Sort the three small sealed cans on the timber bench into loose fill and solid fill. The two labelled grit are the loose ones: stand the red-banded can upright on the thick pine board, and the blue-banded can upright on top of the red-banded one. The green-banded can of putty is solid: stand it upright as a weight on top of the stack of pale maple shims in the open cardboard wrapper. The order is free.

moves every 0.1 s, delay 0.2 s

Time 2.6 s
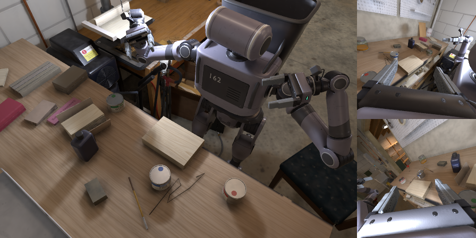C551 R461658464516522404406534492094e452714540 L573652401404527500499497600094e646699370

hold
L497505493501497498500
L493513483503493494500
L490520475505490491500
L489522471505489489500
L489521470505488489500
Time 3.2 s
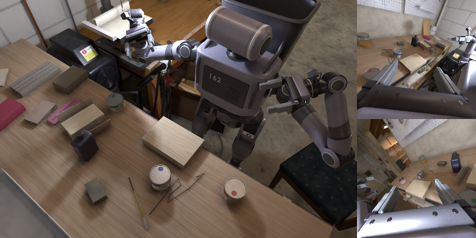C551 R461658464516522404406534492094e452714540 L571655397406533495492494600094e647699371

L490520471505487489500e508489502
L490520472506487489500
L490520473506487488500
L491519473506487489500
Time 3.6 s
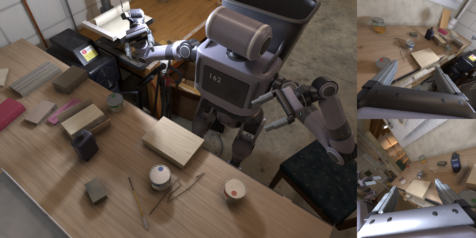C551 R461658464516522404406533492094e452714540 L566666383416551481471488595094e652695372

L492519474505487489500
L492519475505488489500
L492519475506488489500
L492520475506487489500
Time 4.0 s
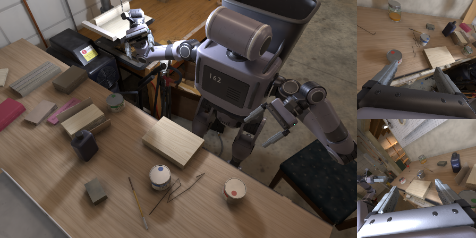C551 R461658464516522404406533492094e452714540 L563674373429564472454488588094e649691370

L492520475506487488500e485490493
L491520476505488488500e491485495
L492521476505488489500e491485496
L492524476506488489500e486490495
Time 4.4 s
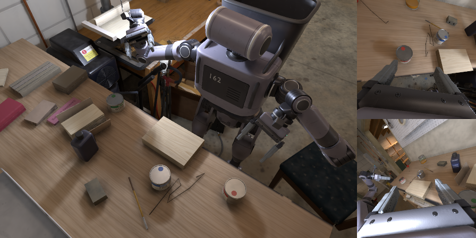C551 R461658464516522404406533492094e452714540 L559683361449579466435491575094e640687366

Re500500499 L492526476506487489500e485491495
L492527480505488490500e486489497
L493526484504490491500e487492497
L496519489503493494500e491497498
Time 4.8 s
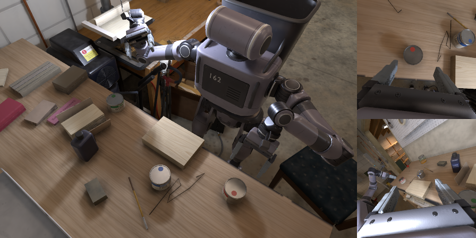C551 R461658464516522404406533492094e452714540 L556694351470589466421497561094e634682364

Le495500499
L500501499
hold
hold
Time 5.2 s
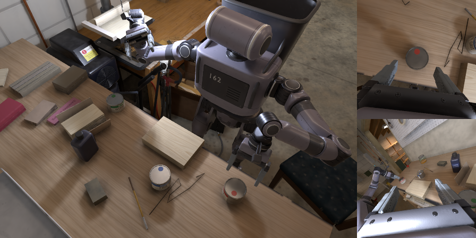C551 R461658464516522404406534492094e452714540 L555699348477591466417500556094e632682364

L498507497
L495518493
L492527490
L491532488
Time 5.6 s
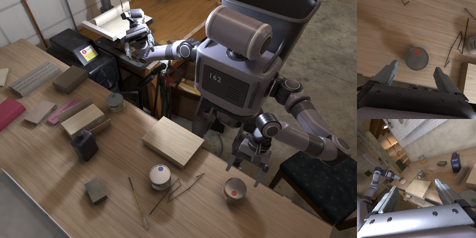C551 R461658464516522404406533492094e452714540 L554701347477591466417500556094e632682364

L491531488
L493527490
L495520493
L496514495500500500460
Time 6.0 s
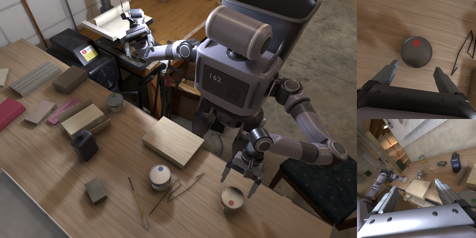C551 R461658464516522404406533492094e452714540 L551714342477591466417500556094e632688364

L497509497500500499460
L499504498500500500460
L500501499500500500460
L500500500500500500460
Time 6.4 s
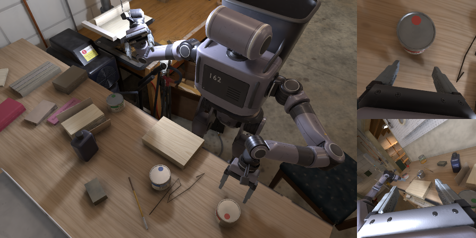C551 R461658464516522404406533492094e452714540 L549720340478592467417500556071e631690364

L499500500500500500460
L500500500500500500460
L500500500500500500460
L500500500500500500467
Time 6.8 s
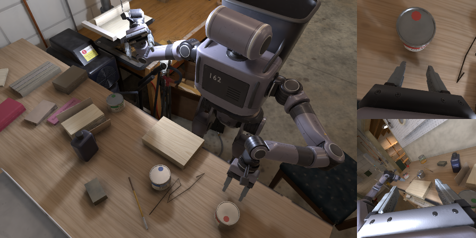C551 R461658464516522404406533492094e452714540 L549720340477592467417500556049e631690364

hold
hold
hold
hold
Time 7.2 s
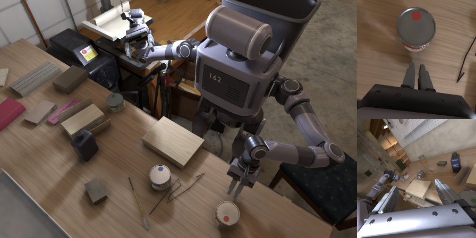C551 R461658464516522404406533492094e452714540 L549720340477592467417500556006e631690364

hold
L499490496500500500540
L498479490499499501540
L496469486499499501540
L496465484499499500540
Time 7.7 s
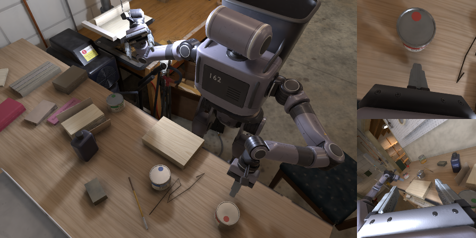C551 R461658464516522404406533492094e452714540 L549719339477592467417500556000e630690363

L495463482499499500540
L495467481499498501540
L494483481499498501540
L493499484499499500535
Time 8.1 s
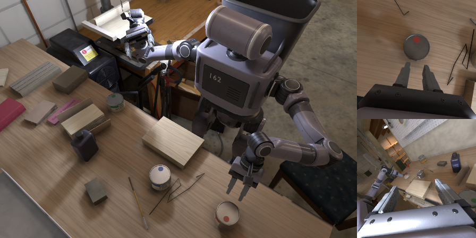C551 R461658464516522404406533492094e452714540 L547704333477591465416500555040e625684362

L495504490
L498502496
hold
hold
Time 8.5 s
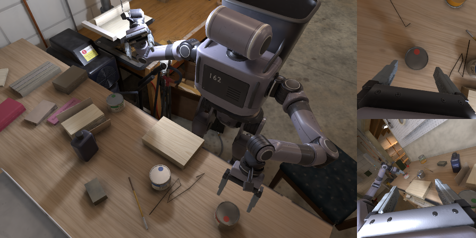C551 R461658464516522404406533492094e452714540 L545701326478590464415501553094e621682362

L498512496
L495523491
L493530488
L492531487e498510500
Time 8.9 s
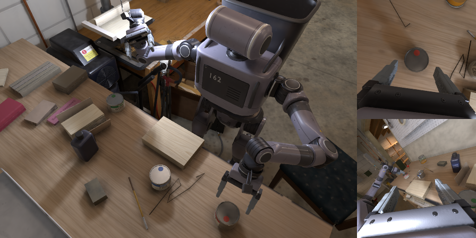C551 R461658464516522404406533492094e452714540 L544705324478590463415501553094e621684362

L492529489e497508500
L494523491
L495516493
L497512495500500501460
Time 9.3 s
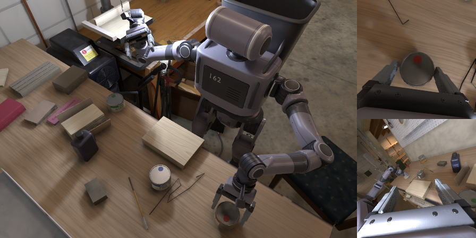C551 R461658464516522404406533492094e452714540 L541716320478590464415501553094e619687362

L498507498500500501460
L500503499500500500460
hold
L500500500500500500460
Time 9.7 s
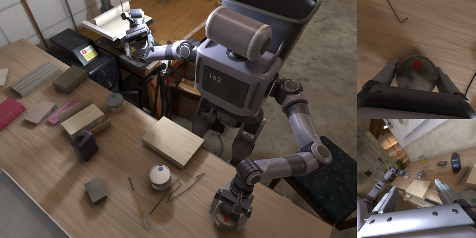C551 R461658464516522404406533492094e452714540 L540721318477590464416500554091e619689362

L500500500500500500490
L500500500500500500490
L500500500500500500490
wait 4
L498490503
L495479507500502500500
L488472518500505500500
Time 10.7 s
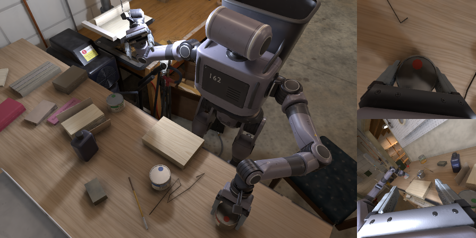C551 R461658464516522404406533492094e452714540 L540720318477590464416500554083e618689362

L482472530500508500500
L477477538500510500500
L475483542500511500500
L473488544500511500500
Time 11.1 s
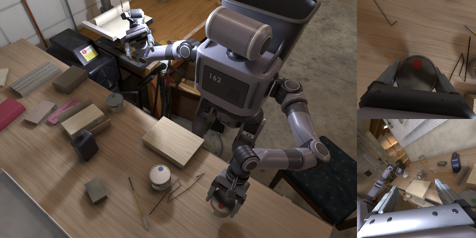C551 R461658464516522404406533492094e452714540 L534710327474590466420500561083e615685361

L472491545500512500500
L472494545500512500500
L472495545500512500500
L473496545500512500500
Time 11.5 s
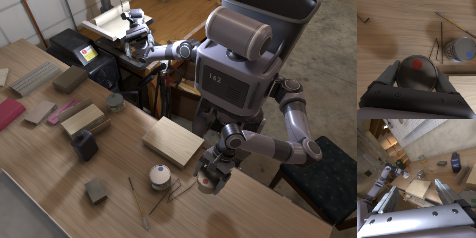C551 R461658464516522404406533492094e452714540 L522705346469590470432500573083e608683362

L473497545500512500500
L473498545500512500500
L472499545500512500500
L472500545501512500500
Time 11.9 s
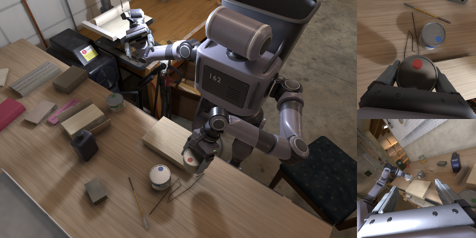C551 R461658464516522404406533492094e452714540 L509704368464590477448501585083e594682364

L473501545501512501500
L475502542500510501500
L478504537500509500500
L482507529500507500500
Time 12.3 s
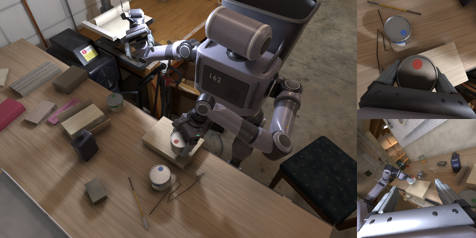C551 R461658464516522404406533492094e452714540 L498705385460590484462500592083e584681368

L488508521500504500500
L494505511
hold
hold
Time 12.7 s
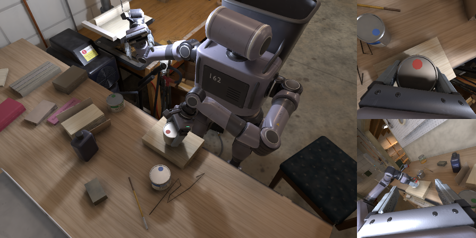C551 R461658464516522404406533492094e452714540 L491708396459590487469500595083e575682373

hold
hold
L500506501
L501512502
L501512501
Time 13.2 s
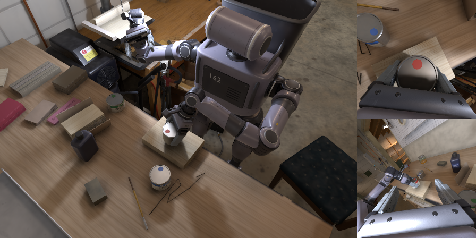C551 R461658464516522404406533492094e452714540 L491709396459590487469500595083e575682373

L500508500500500500512
L500504500
L500503500500500500500
L500503500
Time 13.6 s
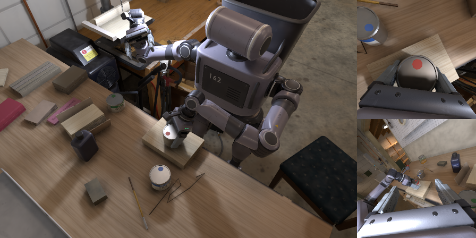C551 R461658464516522404406533492094e452714540 L491712397459590487469500595088e576684372

hold
hold
hold
R502505487 L506488502
R504511472 L512475503
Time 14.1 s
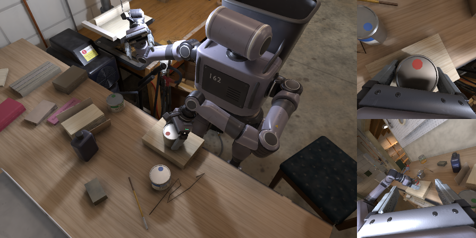C551 R461658464516522404406534492094e452714540 L491713397459590487469500595094e576685372

R507516461 L519466502500499500500
R508518455 L526465499500496500500
R508519452 L534472489500492500500
R509518453 L538482480500490500500
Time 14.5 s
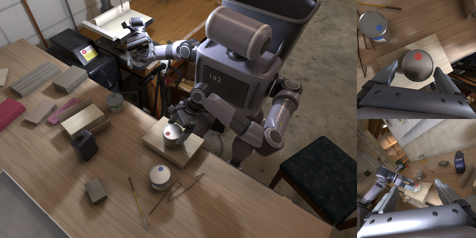C551 R463663452517522404406534491094e452714540 L497702397459590486468500595094e578680371

R507513463501501501500e493464511 L531492481500492500500e527494489
R505509476502501502500e495459513 L521497486500494499500e522492492
R503507483502501501500e496465508 L516499490500495499500e517491495
R502507483502501500500e494479496 L515499490500495500500e516495495
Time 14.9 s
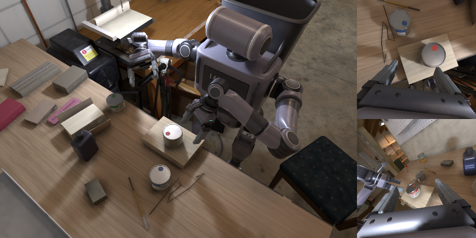C551 R467670434516523404406533492094e449703543 L511695390461590481457500590094e588676367

R502507483502501501500 L515499489500495500500
R503509478505501502500e486517459 L520499486500494500500
R506514467509501502500e482523436 L529500480500491499500e529498493
R509517457512502504500 L537501474501488500500e540492495
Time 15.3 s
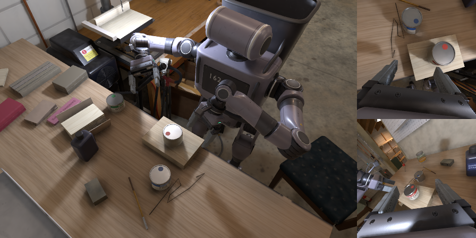C551 R468673427515527405405532494094e446694541 L518695386462590478450500586094e595673365

R511519453515502505500 L541502472501487500500
R512518453516503506500 L542503472500487500500
R512519453516503506500 L543505471500487499500
R512519453516503506500 L543506470500487499500
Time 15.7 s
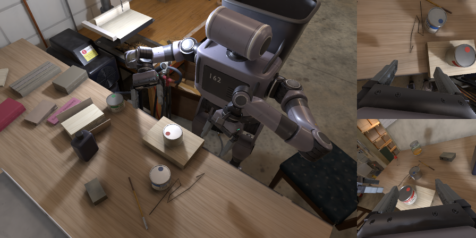C551 R472680409511545411404526502094e441701512 L534695375467590472436500577094e611672363

R512518454517503505500 L542506471500487500500
R512517454517503505500 L539505473500488500500
R512517455516503505500 L533503478500491500500
R512518455515503505500 L525502484500494499500
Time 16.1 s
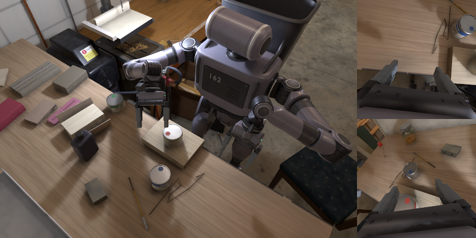C551 R477688389502566425402516511094e445694483 L552697363473590467422499563094e629676363

R512519457514503505500 L513501492
R510521460513502505500 L503500498500499500500
R505523469511502503500
R501521479507501502500 L499500500
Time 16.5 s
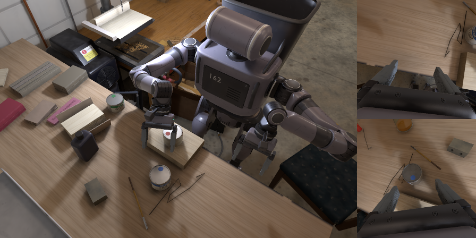C551 R483695370493581441402504517094e457686462 L561698357476590465418500557094e640678366

R500513490503501501500
hold
R499501500500500499500
R499500500
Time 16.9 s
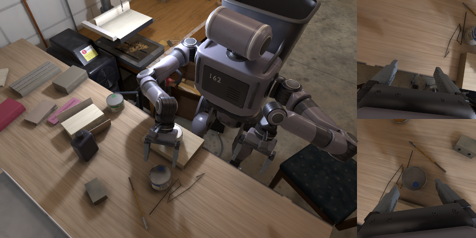C551 R484702362489585449402499519094e467683452 L561698357475590465418500557094e640678366

L500500500
R500503498
R501511492
R502521487
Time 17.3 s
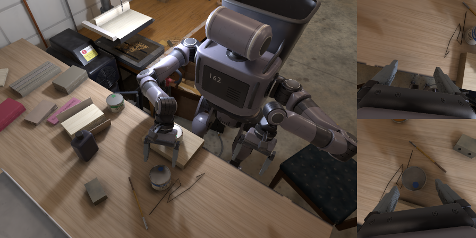C551 R484702362490586449402500519094e467683452 L561698357475590465418500557094e640678366

R501526483
R499527483
R498524486
R498520489
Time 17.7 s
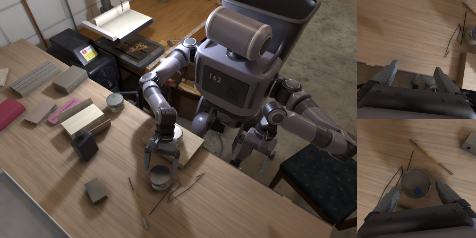C551 R484711356490586449402500519094e469686450 L561698357475590465418500557094e640678366

R498514492
R499509494500500500460
R499505497500500500460
R500502499500500500460
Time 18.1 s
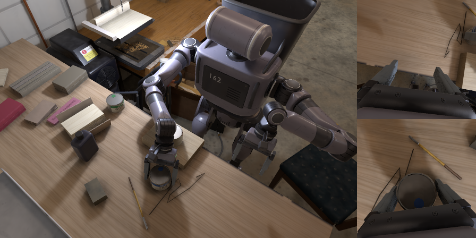C551 R484719352490586449402500519094e473689448 L561698357475590465418500557094e640678366

hold
R500500500500500500460
R500500500500500500490
R500500500500500500490
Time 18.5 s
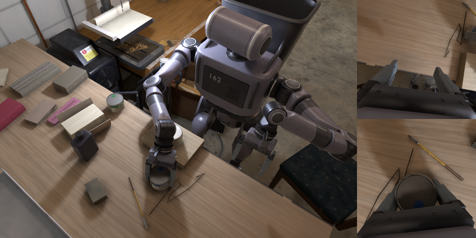C551 R483720351490586449402500519083e474690447 L561698357475590465418500557094e640678366

R500500500500500500490
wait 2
R501489500
R501477501
R502463505
R503457511
R506455520500499500500
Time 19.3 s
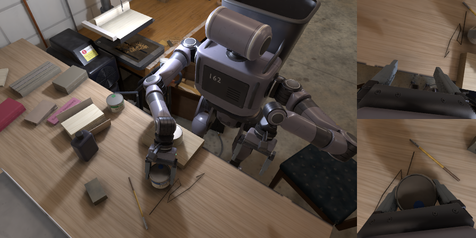C551 R484714352490586450402500519083e474687447 L561698357475590465418500557094e640678366

R508459528
R510467536
R512475541500499500500
R513483545e479503518
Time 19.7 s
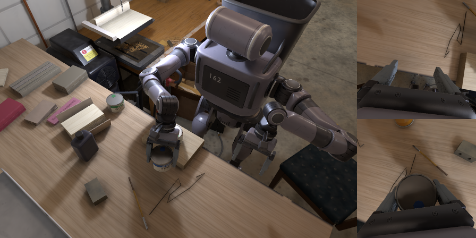C551 R486696361491586449402500518083e470679450 L561698357475590465418500557094e640678366

R513489547
R513495545
R512501541e482499520
R509507531500499499500e485497518
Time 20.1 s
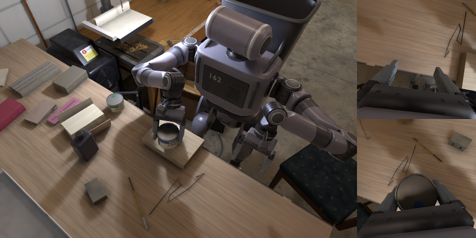C551 R492689383491585449401499517083e459680459 L561698357475590465418500557094e640678366

R506510521e488499515
R503508511e494499508
Re498498503
hold
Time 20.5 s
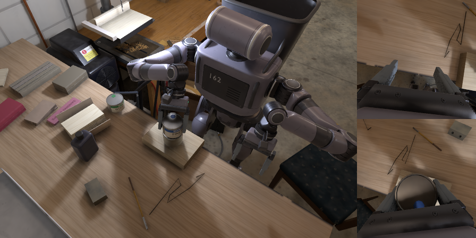C551 R495692392492585448401500516083e455679465 L561698357475590465418500557094e640678366

hold
R501505501
R501511502
R501512501
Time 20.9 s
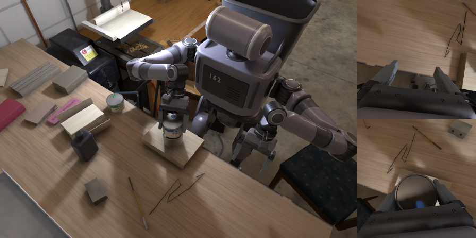C551 R495692393492585449401500516083e454679466 L561698357475590465418500557094e640678366

R500509500500500500511
R500505500
hold
hold
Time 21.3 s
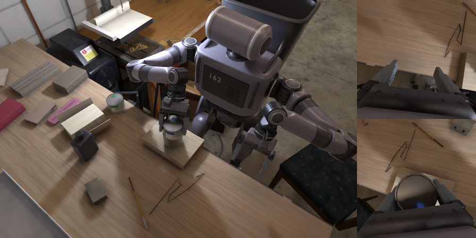C551 R495697393492585448401500516083e453681466 L561698357475590465418500557094e640678366

hold
hold
R502489507
R502476515500501500500e498479506
R500466523500503500500e495469513
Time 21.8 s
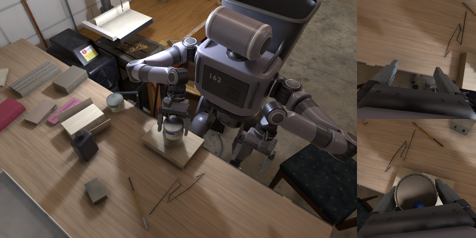C551 R495697393492585449401500516094e453682466 L561698357475590465418500557094e640678366

R495465529501504500500e493460523
R482473534501508499500e489464534
R470484537501511499500e485480540
R463494538502513499500e485490543
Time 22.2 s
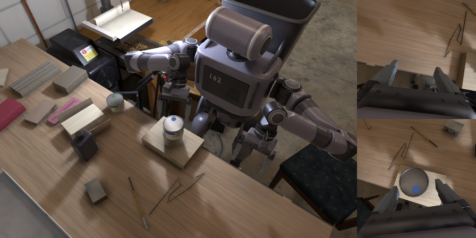C551 R495685402490586449402500520094e451670472 L561698357475590465418500557094e640678366

R461498537502513498500e486494546
R461501536502514498500e488500543
R461503536502514499500
R460506535502514499500
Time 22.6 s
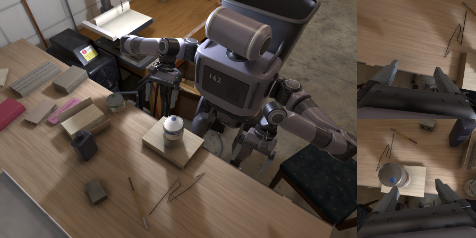C551 R480681418483587453407501537094e445664491 L561698357475590465418500557094e640678366

R460508535502515499500
R460510535502515499500
R460512534502515499500
R460514532502514499500
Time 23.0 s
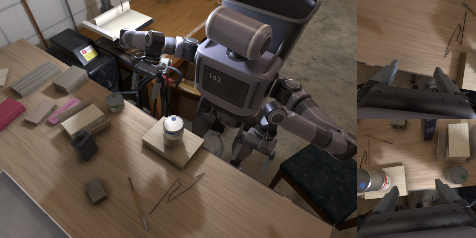C551 R461683435474588461419502558094e440669512 L561698357475590465418500557094e640678366

R460517530502514499500
R461522527502513499500
R464525523502512499500
R471526514502510500500
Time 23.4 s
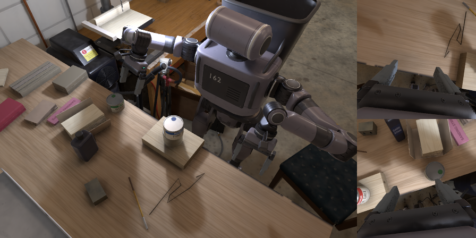C551 R445689447469590469431501572094e441674523 L561698357475590465418500557094e640678366

R480524506501508500500
R490515501
hold
hold
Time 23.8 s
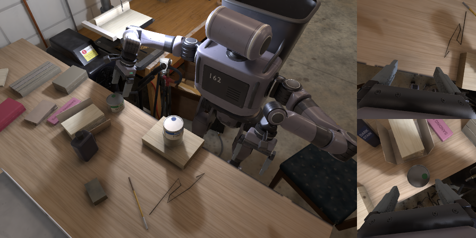C551 R433700453465591475443500582094e442679532 L561698357475590465418500557094e640678366

hold
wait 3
R500499499
hold
hold
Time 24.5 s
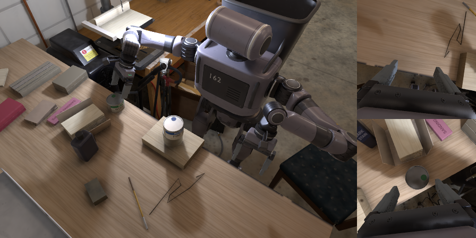C551 R432701453465591476443500582094e442679532 L561698357475590465418500557094e640678366

hold
R495511498
R490522495
R487529494
R487529493
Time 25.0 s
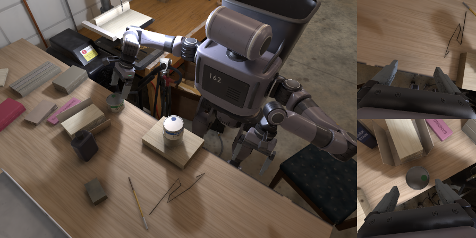C551 R431702452465590476443500582094e442680532 L561698357475590465418500557094e640678366

R489526493
R491521494
R494516496
R496511497500500500460
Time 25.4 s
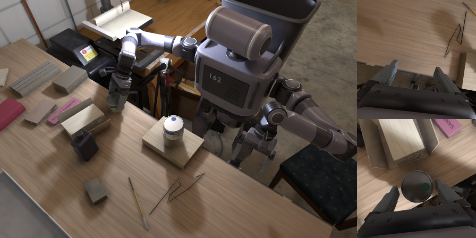C551 R426714449465591476443500582094e442683532 L561698357475590465418500557094e640678366

R498506499500500500460
R499503499500500500460
hold
R500500500500500500460
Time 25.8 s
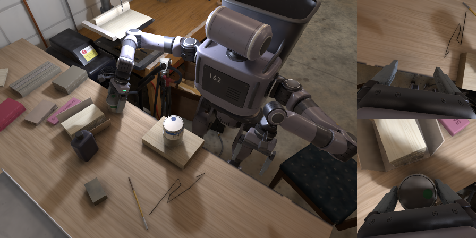C551 R424719448466591476443501582094e442684532 L561698357475590465418500557094e640678366

R500500500500500500490
R500500500500500500490
R500500500500500500490
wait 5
R499488499e499493497 Le500501500
R498475498
R492463493
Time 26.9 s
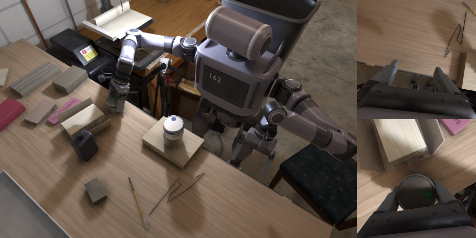C551 R424719448466591476443500582081e442683532 L561698357475590465418500557094e640678366

R485459487500499500500
R475464478
R468473471500499501500
R463485467500499501500
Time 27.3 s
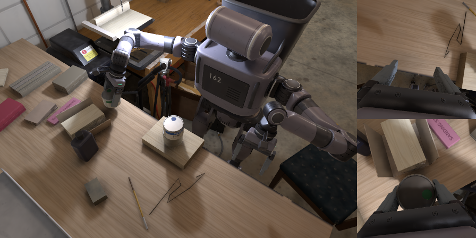C551 R420706445466591476443501582081e441680526 L561698357475590465418500557094e640678366

R460493466500498501500
R461500467
R465505470
R473510476
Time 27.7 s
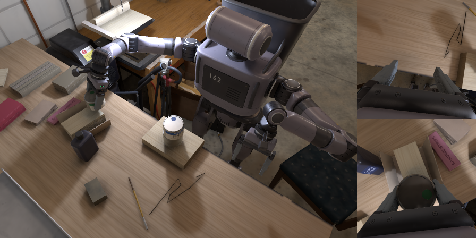C551 R405699431467591475441500581081e439676510 L561698357475590465418500557094e640678366

R481512484500499501500
R491508493
R497503498
hold
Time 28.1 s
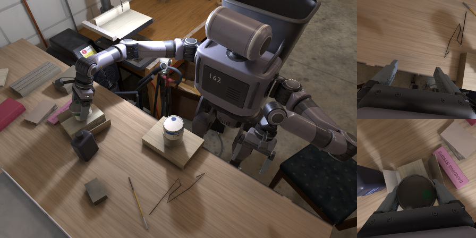C551 R393703420467591475440500580081e441676496 L561698357475590465418500557094e640678366

hold
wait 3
R500500501
hold
hold
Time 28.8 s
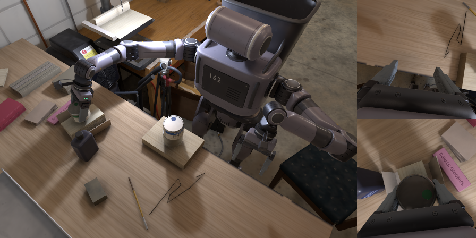C551 R393703420466591475440500580081e441676496 L561698357475590465418500557094e640678366

hold
R500505499
R500511499
R500512499
R500508499500500500513
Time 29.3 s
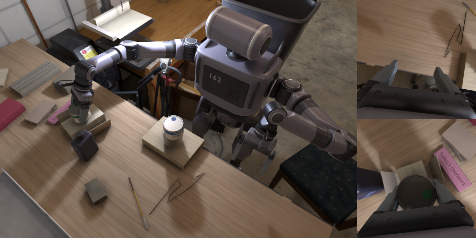C551 R393705420466591475440500580081e441677496 L561698357475590465418500557094e640678366

R501504499
R501502500
R500502500500500500500
hold
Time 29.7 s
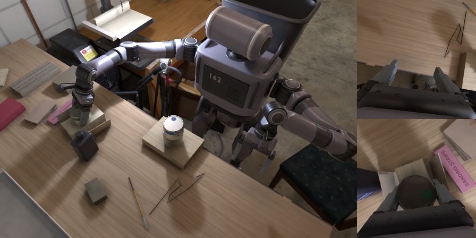C551 R393708420466591475440500580082e440678497 L561698357475590465418500557094e640678366

hold
hold
hold
R504490503
R508479506
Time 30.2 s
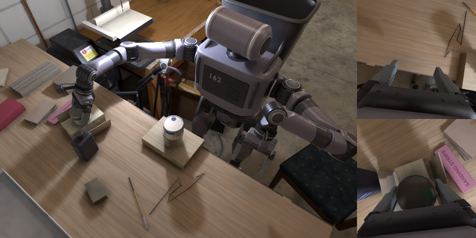C551 R393708420466591475441500580094e440679497 L561698357475590465418500557094e640678366

R512469508
R514465510e501483507
R514463510
R514464510
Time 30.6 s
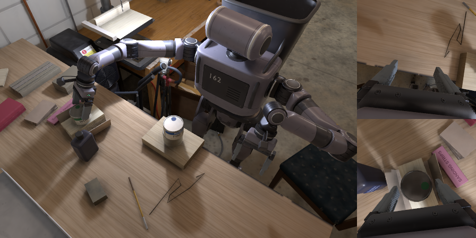C551 R397697423466590475440500580094e440674499 L561698357475590465418500557094e640678366

R512469508
R509477506
R505487503
R502496501
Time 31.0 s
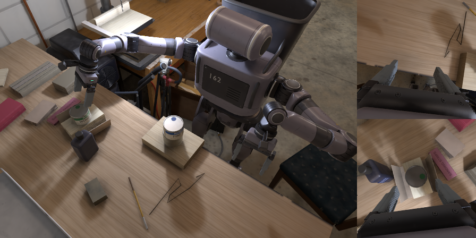C551 R402683427466590475440500580094e441668501 L561698357475590465418500557094e640678366

hold
hold
hold
hold
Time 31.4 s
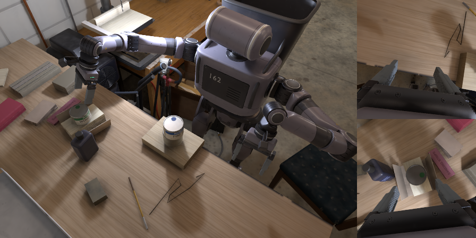C551 R403682427466591475440500580094e441668501 L561698357475590465418500557094e640678366

hold
hold
hold
hold
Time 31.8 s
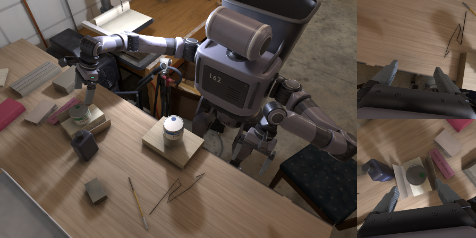C551 R403682427466591475440500580094e441668501 L561698357475590465418500557094e640678366

hold
hold
hold
hold
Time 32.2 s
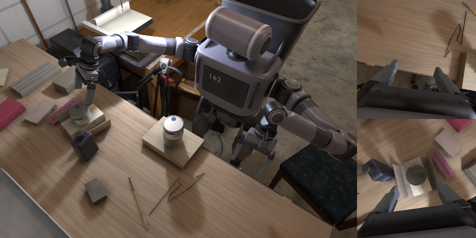C551 R403682427466591475440500580094e441668501 L561698357475590465418500557094e640678366

done
